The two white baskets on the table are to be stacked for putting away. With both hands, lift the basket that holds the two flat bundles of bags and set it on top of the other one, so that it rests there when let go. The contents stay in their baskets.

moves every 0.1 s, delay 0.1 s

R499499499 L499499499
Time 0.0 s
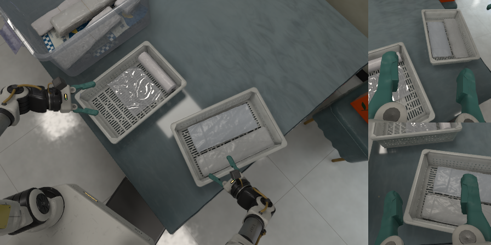C576 R518727269449554567571482568072e499644201 L422687317585550518514513402072e379623239

R500500499500501501500 L501501499499499500500
R502502500499503502500 L503504500498498499500
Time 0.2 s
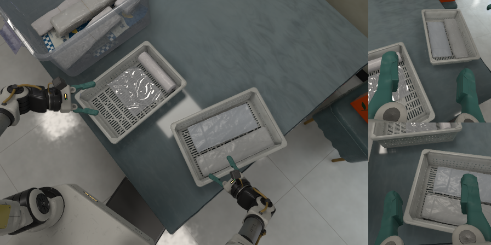C576 R518727269449554567571482568072e499644201 L423687317585550518514513402072e379623239

R505504500498506504500 L508510502496495498500
R507506500498509505500 L512515503493492497500
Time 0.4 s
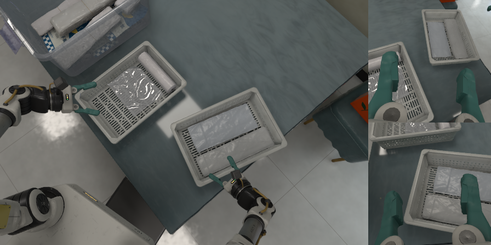C576 R519728269450554568573484566072e499644201 L424688317585549519515511402072e379623239

R510509500497512507500 L517520504491489497500
R512511501496515509500 L520524503489487496500
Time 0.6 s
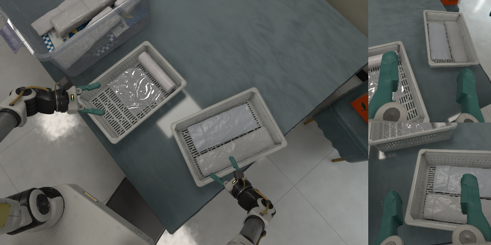C576 R521729269452553570578488562072e500645201 L426692318585549521521506402072e378623241

R514513501495517511500 L522527503488486496500
R515513501496517511500 L522528502487485496500
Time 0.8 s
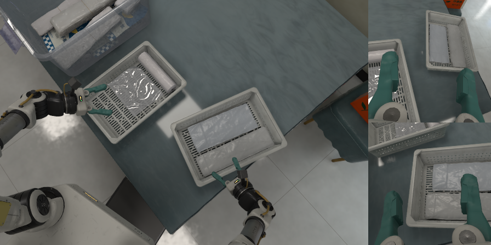C576 R523732269456552573584495554072e501647201 L431697319584548525530498405072e378623244

R515514500496517511500 L522529501487485496500
R515514500495517510500 L521529500487485495500
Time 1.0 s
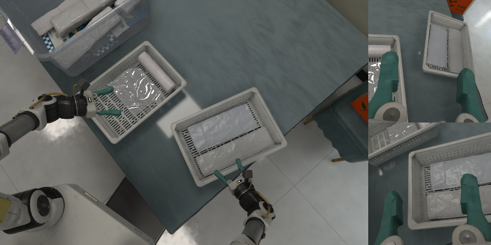C576 R527735270461551576590503544072e502649202 L435702320583548529538489408072e377624248

R515514500495518511500 L521529499487484495500
R515513501495518510500 L520529498487484496500
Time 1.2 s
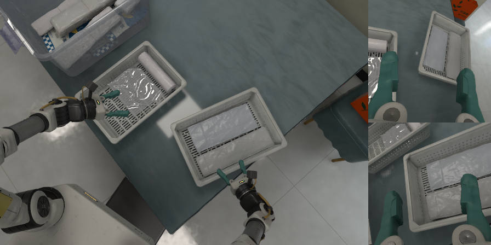C576 R530738270466551579594511533072e504650202 L440708320581548532546479414072e377625253

R515514501496518511500 L520530497487485496500
R515514500496517511500 L520531496487485496500
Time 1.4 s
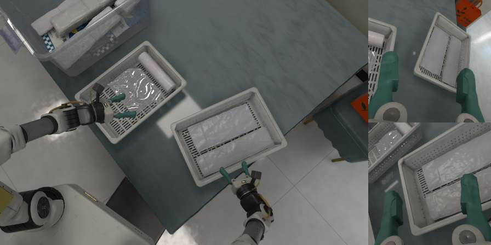C576 R533740270472551581596519522072e505652202 L444714320579549537554471421072e377626257

R515515500495517511500 L519531495488485496500
R515515500495517510500 L519530494488485496500
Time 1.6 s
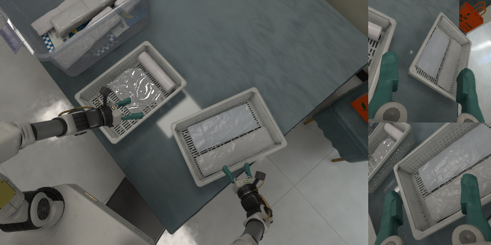C576 R536743270477551582596527510072e506654202 L448720319577550540560463430072e379628263

R515515501495518510500 L518531493487484495500
R516515501495518510500 L518531493487484495500
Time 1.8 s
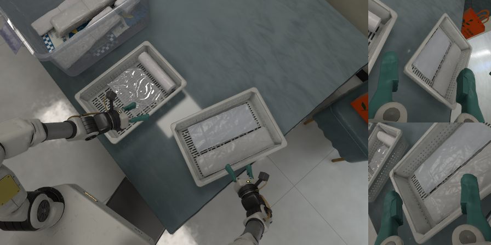C576 R539747270483553583594534498072e507656203 L452726318575551543566455439072e381631268

R516515501495517511500 L517532491487484496500
R515515500495517511500 L517531491488485496500e522521521
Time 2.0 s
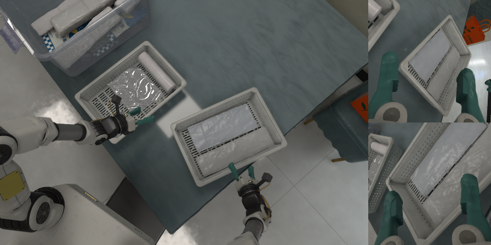C576 R542750271489555583590540486072e508657203 L456732317572552546570448451072e385635273

R515515500496517511500 L517531490487485496500e522523520
R515516500495518510500 L516532489487485496500e523524519
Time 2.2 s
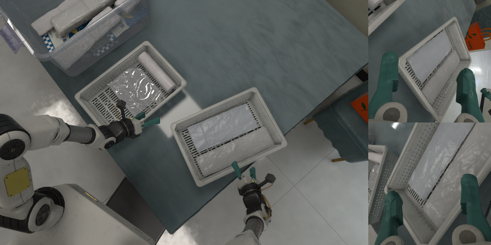C576 R545753271493557582585546475072e509659204 L459738315568554549573443462072e390638277

R515516501495518510500 L516532488487485496500
R515517501495518510500 L515532487487485496500
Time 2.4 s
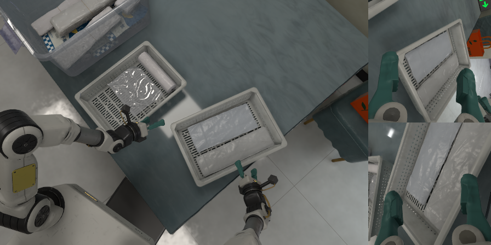C576 R548756271499559581578551464072e510661205 L462744313565557550574438475072e394643281

R515517501496517511500 L515532487488485495500
R515517502495517511500 L515532487487485495500
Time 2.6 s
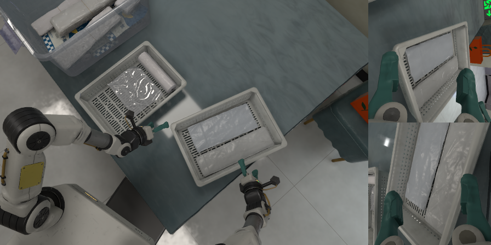C576 R551760271504562579569555453072e510663206 L466751311562560551574434488072e399648284

R514518502495517511500 L514533487487486495500e519531512
R513518503495517510500 L513532488488486496500e517531510
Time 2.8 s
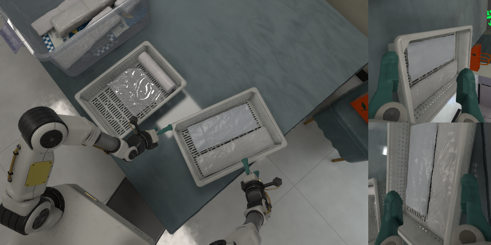C576 R555763272507565576559559445072e511666208 L469757308558562552572431501072e403653286

R511518503496516509500 L511530490489487496500e514530509
R509516504496513508500 L510526492490489497500
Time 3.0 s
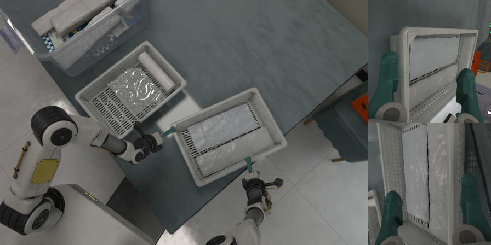C576 R557767272511567573548561437072e511668210 L472764306555565553570430513072e407659288

R506513504497511506500 L507521495492491497500
R503511503498508504500 L504515498494493498500
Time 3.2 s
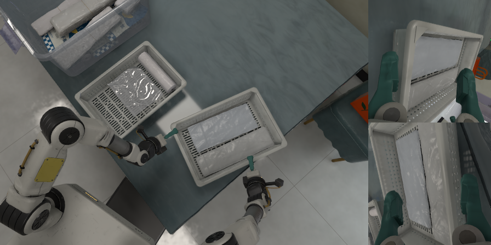C576 R559771273513570570539562432072e511671211 L474769305553567552567429523072e409665289

R501507502499505502500 L502509499
R499503501499502501500 L500503500498498499500
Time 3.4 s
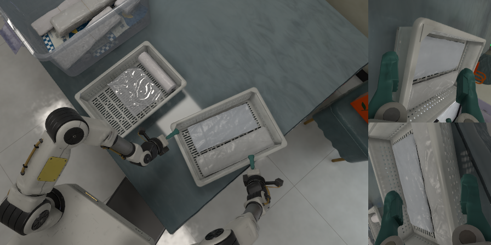C576 R560773274515571569534562429072e511673213 L475772305552568552565429528072e411668290

L499500500
hold
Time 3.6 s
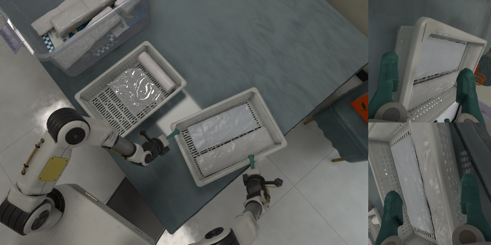C576 R560774274515572568533562428072e511674213 L475772305551568552564429530072e411669290

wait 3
R498498499 L498498500
R498497499
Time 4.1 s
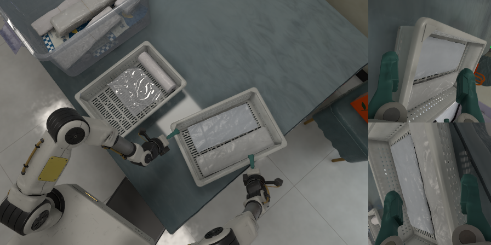C576 R560773274515572568533561428072e511674214 L475772305551568552564429530072e411669290

hold
hold
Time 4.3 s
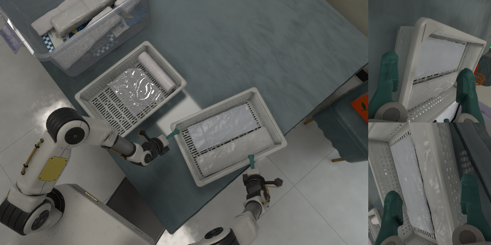C576 R560773274515572568533561428072e511673213 L475772305551568552564429530072e411669290

hold
R499505501 L500506500
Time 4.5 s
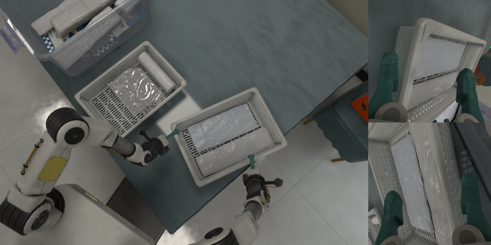C576 R560773274515572568533561428072e511673213 L475772305551568552564429530072e411669290

R500512502 L501513501
R501521506 L504523504
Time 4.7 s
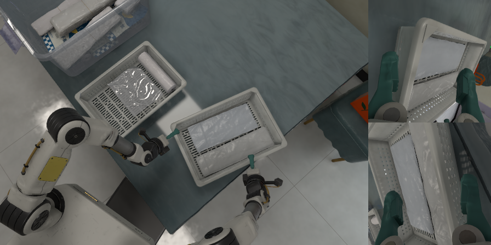C576 R560774274515572568533561428072e511674214 L475773305551568552564429530072e411669290

R502525509500500500462 L506527507500500500462e505528505
R502525513 L509527509
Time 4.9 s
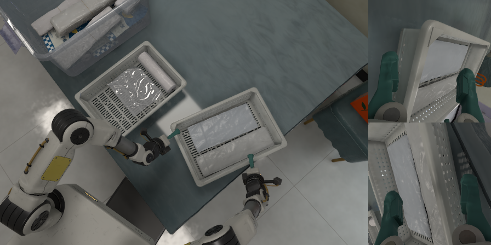C576 R561779276515572568533561428072e512678214 L476778306551568552564429530072e412673290

R502521514 L509522511
R501515512 L508516509
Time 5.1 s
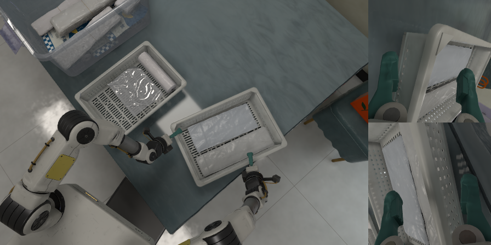C576 R561784278515572568533561428069e512684216 L478784308551568552564429530072e414679291

R501510509 L505510507
L502504503
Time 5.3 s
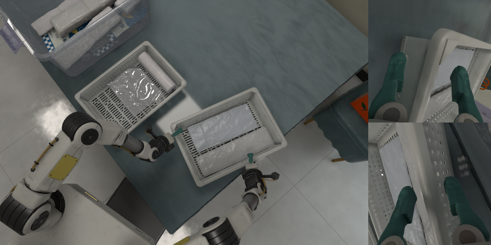C576 R562787281515572568533561428034e511688218 L480787310551568552564429530043e415682291

R498501502
L499499500
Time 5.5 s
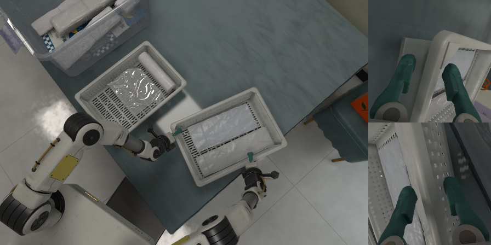C576 R562788282515572568533561428034e511691219 L481787311551568552564429530034e415684291

R498499499500500500466 L499499500500500500466
R499499499
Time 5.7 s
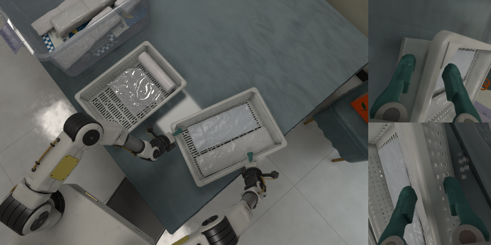C576 R562788282515572568533561428034e511691219 L481787311551568552564429530034e415684291

hold
hold
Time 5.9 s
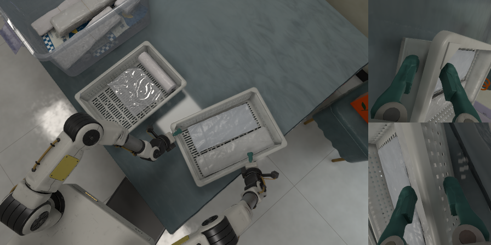C576 R562788282515572568533561428034e511691219 L481787311551568552564429530016e415684291

hold
hold
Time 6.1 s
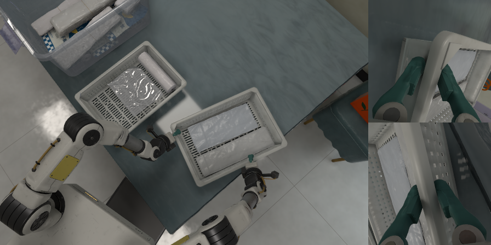C576 R562788282515572568533561428009e511691219 L481788310551569552565430530012e416684291

R498497500
R498493500 L499494500
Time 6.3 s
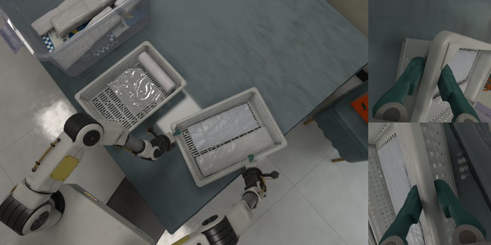C576 R562788282515572568533561428009e511691219 L480788310550570551566431530012e416683290

R498488500 L499489500
R498480499501501500500e502485496 L499481500
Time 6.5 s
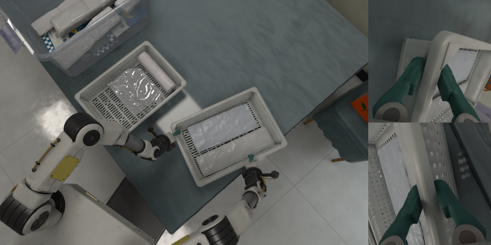C576 R562787282515572568533561428009e511690219 L481787311550570551566431530012e416683290

R497475499 L498475500
R496467500 L497467501e491477501
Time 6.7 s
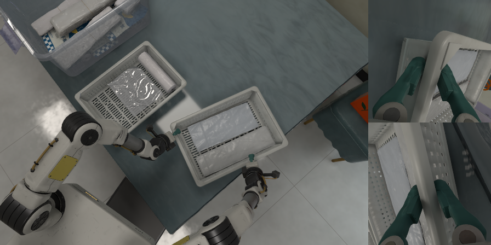C576 R562784282515572568533561428009e511687219 L480784311550570551566431530012e415680290

R495462502 L495463501
R491457504 L492457503
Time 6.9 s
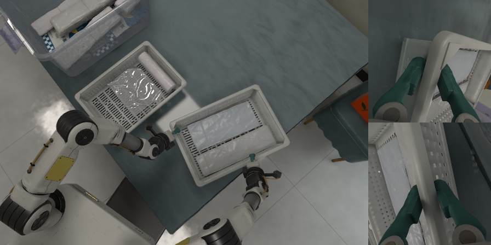C576 R561778282515572568533561428009e511682218 L480777311550570551566431530012e414675290

R487453506 L488453506
R480451509 L482451509e475461495
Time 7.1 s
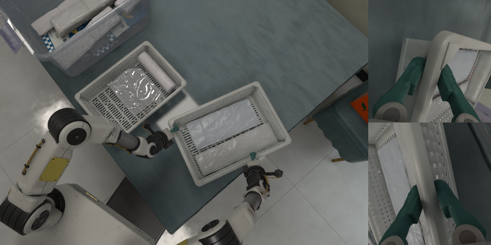C576 R560770283515572568533561428009e510675218 L478770311550570551566431530012e412668289

R475452512 L476453512
R470461514 L471461514
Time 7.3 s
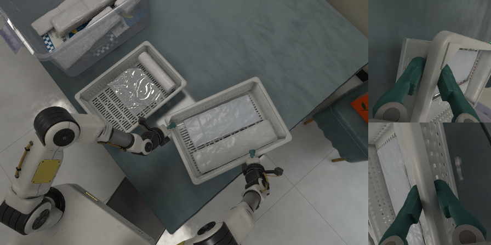C576 R556761284515572568533561428009e507667218 L475761313550570551566431529012e408660287

R470470515 L471470514
R474481512 L475481512
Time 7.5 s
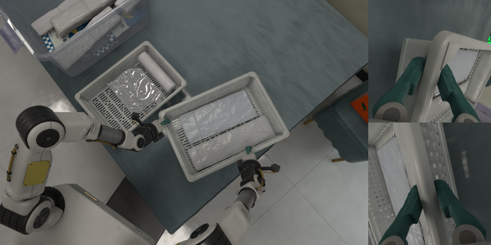C576 R551754287516572568533561428009e503659218 L469754316550570551566431529011e402653286

R480488509 L482488509
R488494504 L489494505
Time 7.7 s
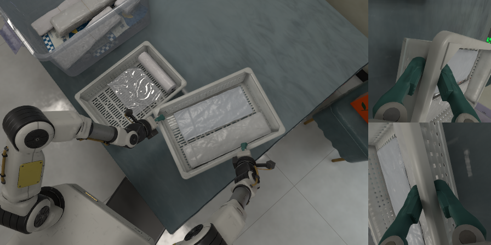C576 R546751289516572568533561428009e500655218 L465751318550570551566431529011e398649285

R494497501
R497498499501499501500
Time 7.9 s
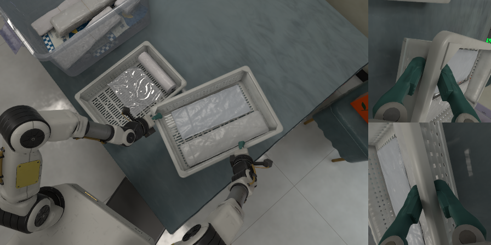C576 R544750290516572568533561428009e499654218 L463750319550570551566431529011e396647284

hold
hold
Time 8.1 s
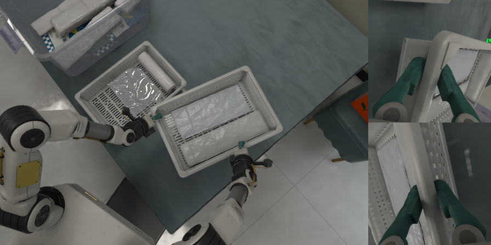C576 R545750290516572568533561428009e499654218 L463750319550570551566431529011e396647284

R492498502e502501499 L494498502
R486498506e501501500 L487497505
R477498510501498501500 L478497508
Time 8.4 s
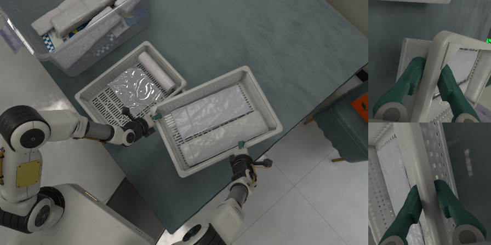C576 R544750291516572568533561428009e499654218 L462750319550570551566431529011e395647284

R470498514 L470497511500498497500e475501507
R461498518501497501500 L462498515500497497500e469501508
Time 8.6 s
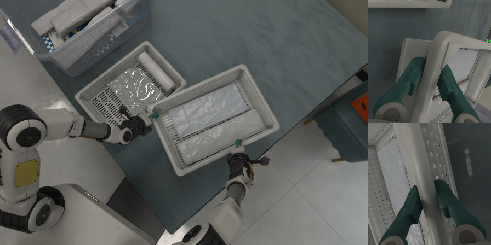C576 R541750293516572568533561428009e499653218 L459750321550570551566431529011e392647285

R455499522500497502500 L455498518500496498500e464501507
R449499525501496502500 L449498520
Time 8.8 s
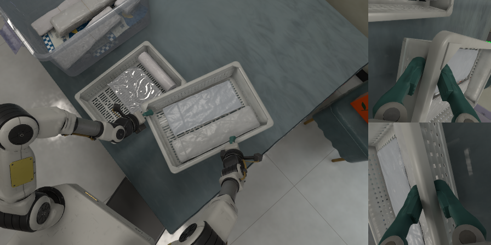C576 R534750296515572568534561428009e497652220 L452750323549570552566431530011e387646286

R445499527501496502500 L446498521501496497500
R443499526501496502500 L444499521501496497500
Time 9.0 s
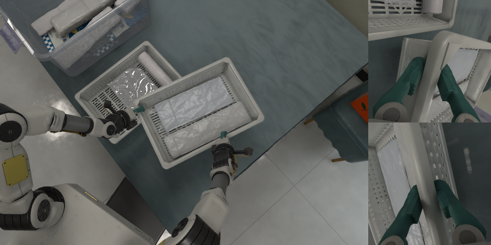C576 R526750301514572568535561428009e492651224 L443749327548570552566431531011e380645286

R444499527501496502500 L444499522501496497500
R444499526501496502500 L444499521501496497500e450509498
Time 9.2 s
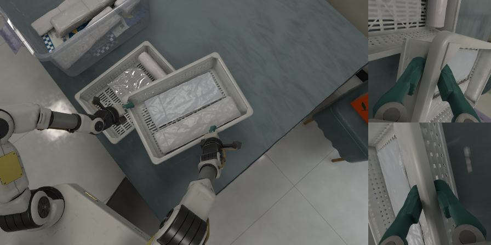C576 R515750307513572568536561429009e486650229 L432750331548570553565431532011e372645286

R445499526501496502500 L445499521501496497500e449512496
R445499526501496502500 L446498521501496497500e449514492
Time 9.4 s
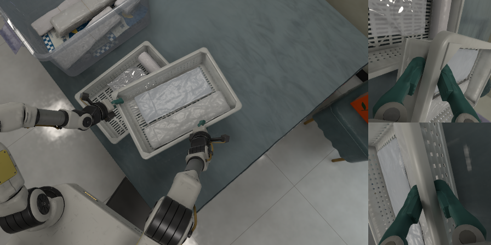C576 R505750312512572568537561430009e479650234 L421750335547570554565431534011e364646285

R444499527501496502500 L445498522501496497500
R445499527501496502500 L446498521501496497500
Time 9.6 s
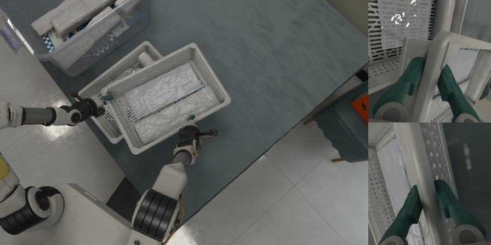C576 R495750318511572569539560430009e471650237 L411750340546570555564431535011e355647283

R446499527501496502500 L447498520501496497500
R449499525501496502500 L450498519
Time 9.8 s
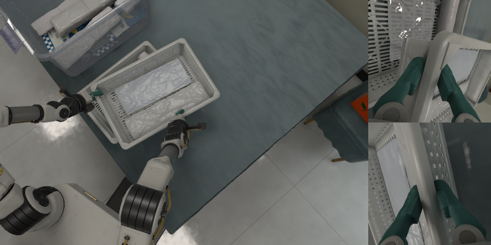C576 R484750323510572569540560431009e464652241 L400750344545570555563432536011e346650281

R451499523501496502500 L453498518501497497500
R455501521 L456500517502496497500
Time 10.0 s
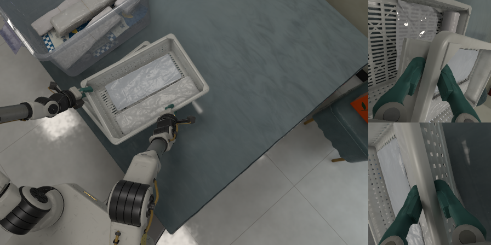C576 R475751329509572569541560432009e457653243 L390750348544571556563432537011e338653277

R459504520501496502500 L461503515
R468511515 L469511512
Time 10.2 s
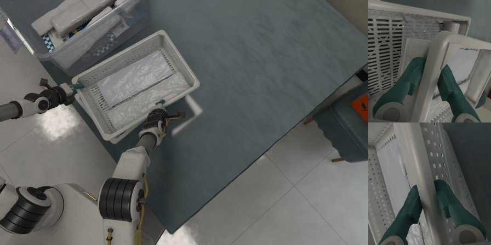C576 R466751334508572569542560432009e452656245 L381750352543571556563432538011e331658274

R475517511 L477517509501498497500
R485522505 L488522504
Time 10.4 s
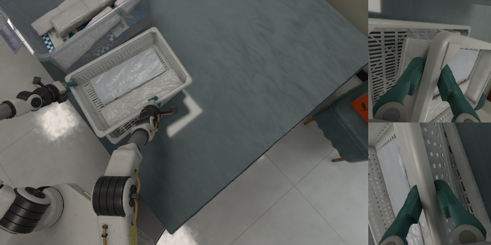C576 R459753337507572569543561433009e448659247 L374752354542571557562432538011e325664271

R492523502 L495522501501498497500
R498521499 L501520498
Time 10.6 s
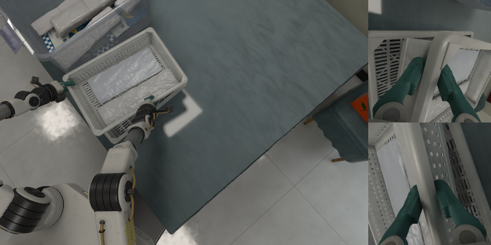C576 R455757339506572569543561433009e445663248 L370757356542571557562432539011e323669271

R499517498 L502516498
R500512497 L503512498
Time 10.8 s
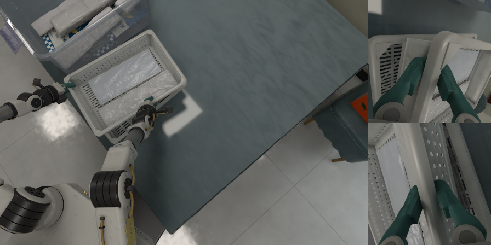C576 R455762339506572569543561433009e444667250 L370761356541570558562432539011e323672273

R499507497 L502507498
R500503498
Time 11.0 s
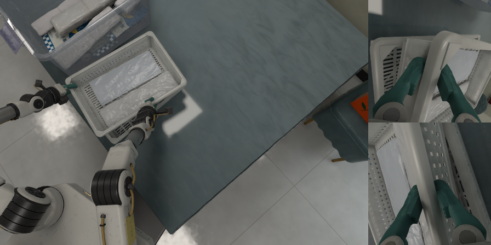C576 R455765339506572569543561433009e443669250 L370764356541571558562432539011e323675274

L502500498
hold
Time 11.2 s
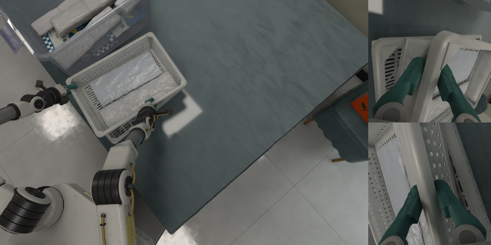C576 R455765339506572569543560433009e444670251 L370765356542571557562432539011e322675274

hold
R500498499500500500500 L500498499500500500500
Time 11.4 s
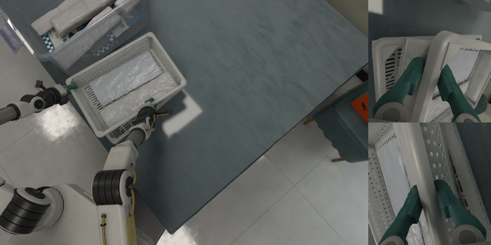C576 R455765339506572569543560433009e444670251 L370765356542571557562432539011e322676274

hold
hold
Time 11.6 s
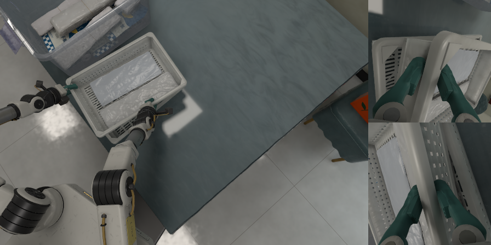C576 R455765339506572569543560433009e444670251 L370765356541571557562432539011e323675274

hold
hold
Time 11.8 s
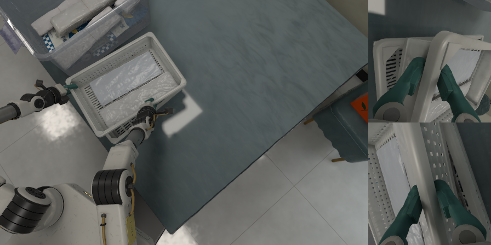C576 R455765339506572569543560433009e444670251 L369765356541572556563433540011e323674274

R500498498 L500497498500500500500
hold
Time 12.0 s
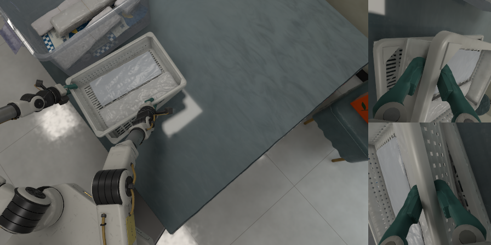C576 R455765339506572569543560433009e444670251 L369765356541572556563433540011e323674274

hold
hold
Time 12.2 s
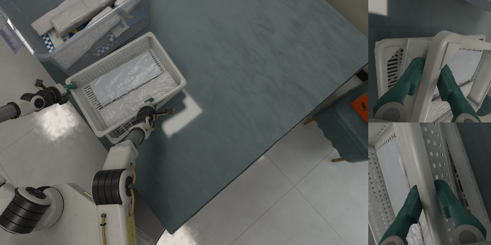C576 R455765339506572569543560433009e444670251 L369765356540573556564435540010e324673275

L500497498500500500500
hold
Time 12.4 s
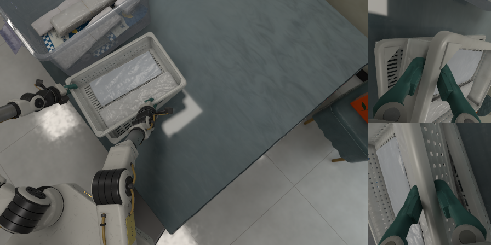C576 R455765339506572569543560433009e444670251 L369765356540573556565435540010e324673275

hold
hold
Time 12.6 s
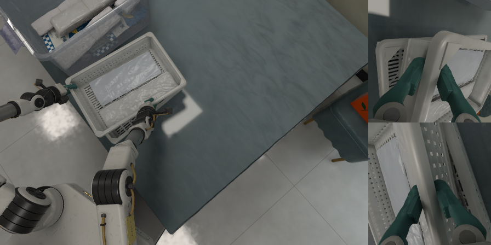C576 R454765339506572569543560433009e444670251 L369765356539574555566436540009e325672276

R500499498500500500540 L501499498501500498540
R500499498500500500540 L501499498501500498540
R500499498500500500540 L501499498501499498540
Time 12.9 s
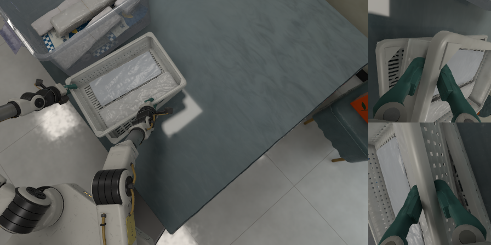C576 R455765339506572569543560433009e444670251 L369765356539574555566436540009e325672276

R500499498500500500540 L501498499501499498540
R500499498500500500540 L501498499501499498540
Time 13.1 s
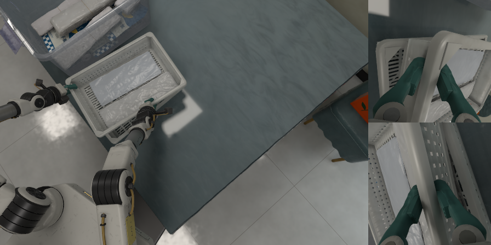C576 R454765339506572569543560433009e444670251 L369765356539574555566436540009e325672276

R500499499500500500540 L501499498501500499540
R500499499500500500526 L500499498500500500531
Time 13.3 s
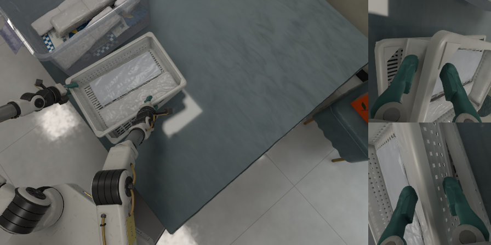C576 R455765339506572569543560433046e444670251 L369765356539573556565435540041e325673275

L500499498500500500500
hold
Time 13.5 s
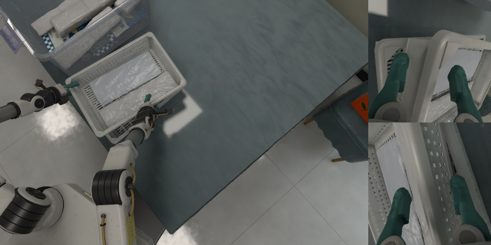C576 R454765339506572569543560433049e444670251 L369765356539573556565435540049e325673275

hold
hold
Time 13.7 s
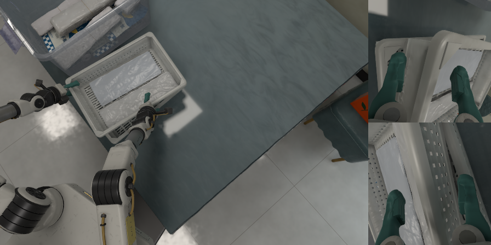C576 R454765339506573569543560433072e444670251 L369765356540573556565435540066e324673275

hold
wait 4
R501498498501500501500 L501499498
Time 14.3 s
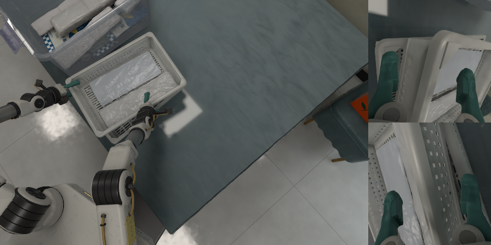C576 R454765339506573569543560433072e444670251 L369765356540573556564435540072e324673275

R502498498 L502499498
R502499498501500501500
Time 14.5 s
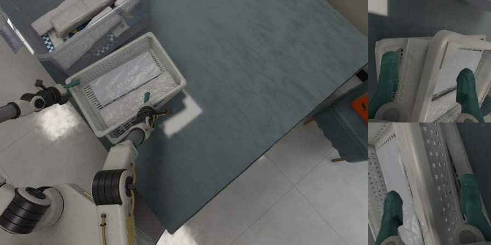C576 R455765339505572569543561433072e444670251 L369765356540573556564435540072e324673275

L501498498
hold
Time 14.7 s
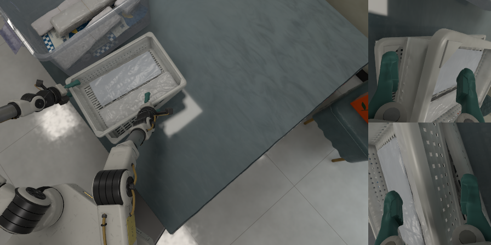C576 R455765339505572569543561433072e444670251 L370765356540573556565435540072e325672275

hold
R502494494 L498494495
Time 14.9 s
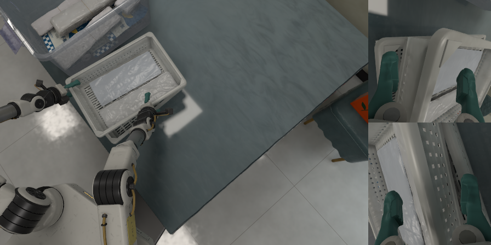C576 R455765339505572569543561433072e445670251 L369765356540573556564435540072e325672275

R505488489 L495489491
R507476482 L489478486
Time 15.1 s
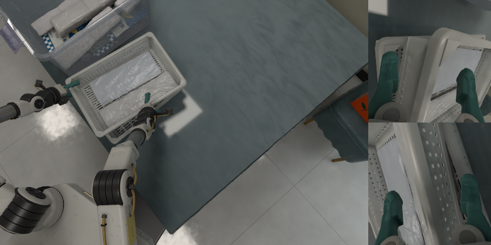C576 R455764338505572569543561433072e445669250 L369764355539573556564435540072e324672275

R508467479 L484469484
R507461478 L483462483
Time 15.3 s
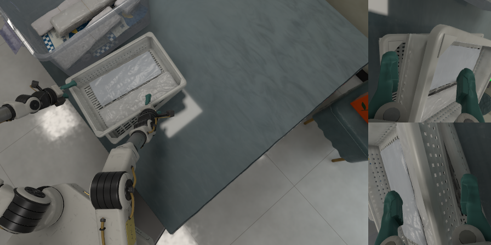C576 R457760335505572569543561433072e445664249 L367760352539573556565435540072e323670272

R506461481 L484462485
R505467486 L489468490
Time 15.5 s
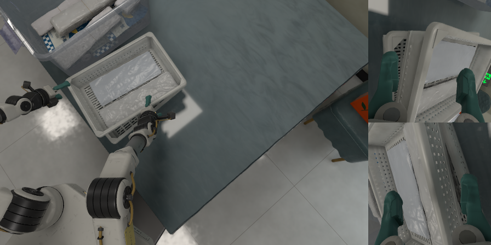C576 R458752331505572570543561434072e446657245 L363752349539573556565435540072e320666265

R504476491 L493477494
R502487496 L498487497
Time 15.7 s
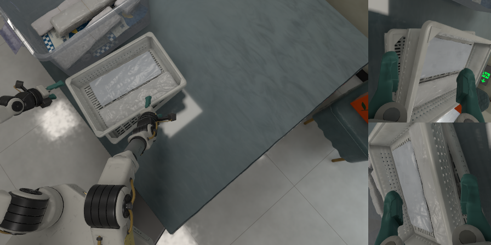C576 R459746328505572570543561434072e447651242 L361747347539573556565435540072e319664259

hold
hold
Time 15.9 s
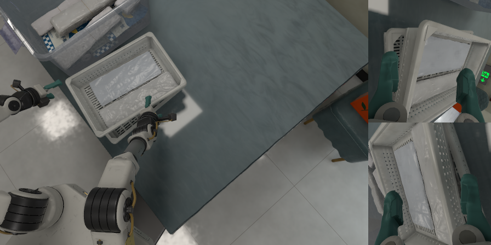C576 R459744328505572569543561433072e448649240 L361745347539573556565435540072e318663257

hold
L500498498
hold
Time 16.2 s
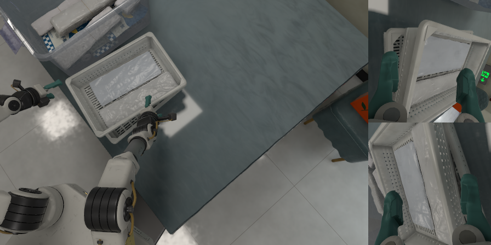C576 R459744328505572569543561433072e448649240 L361745347539573556565435540072e318663257

hold
hold
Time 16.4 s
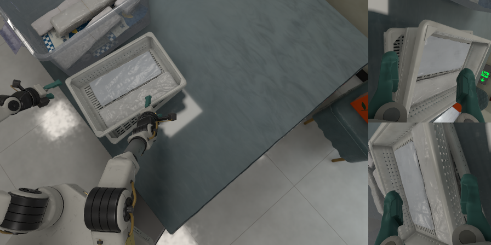C576 R459744328505572569543561433072e448649240 L361745347539573556565435540072e318663256

hold
hold
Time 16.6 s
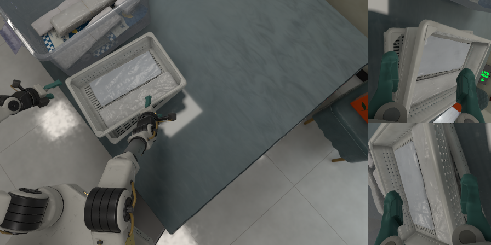C576 R459744328505572569543561433072e448649240 L361745347539573556565435540072e318663256

hold
hold
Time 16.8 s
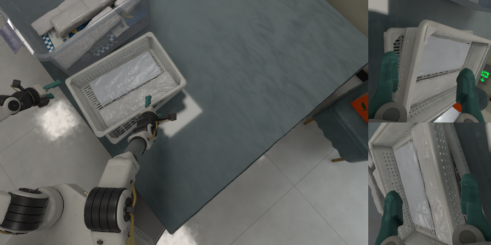C576 R459744328505572569543561433072e448649240 L361745347540573556565435540072e318663256

hold
hold
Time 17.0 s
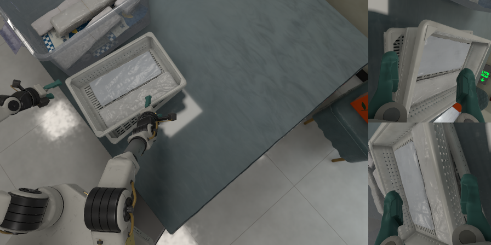C576 R459744328505572569543561433072e448649240 L361745347540573556565435540072e318663256

done
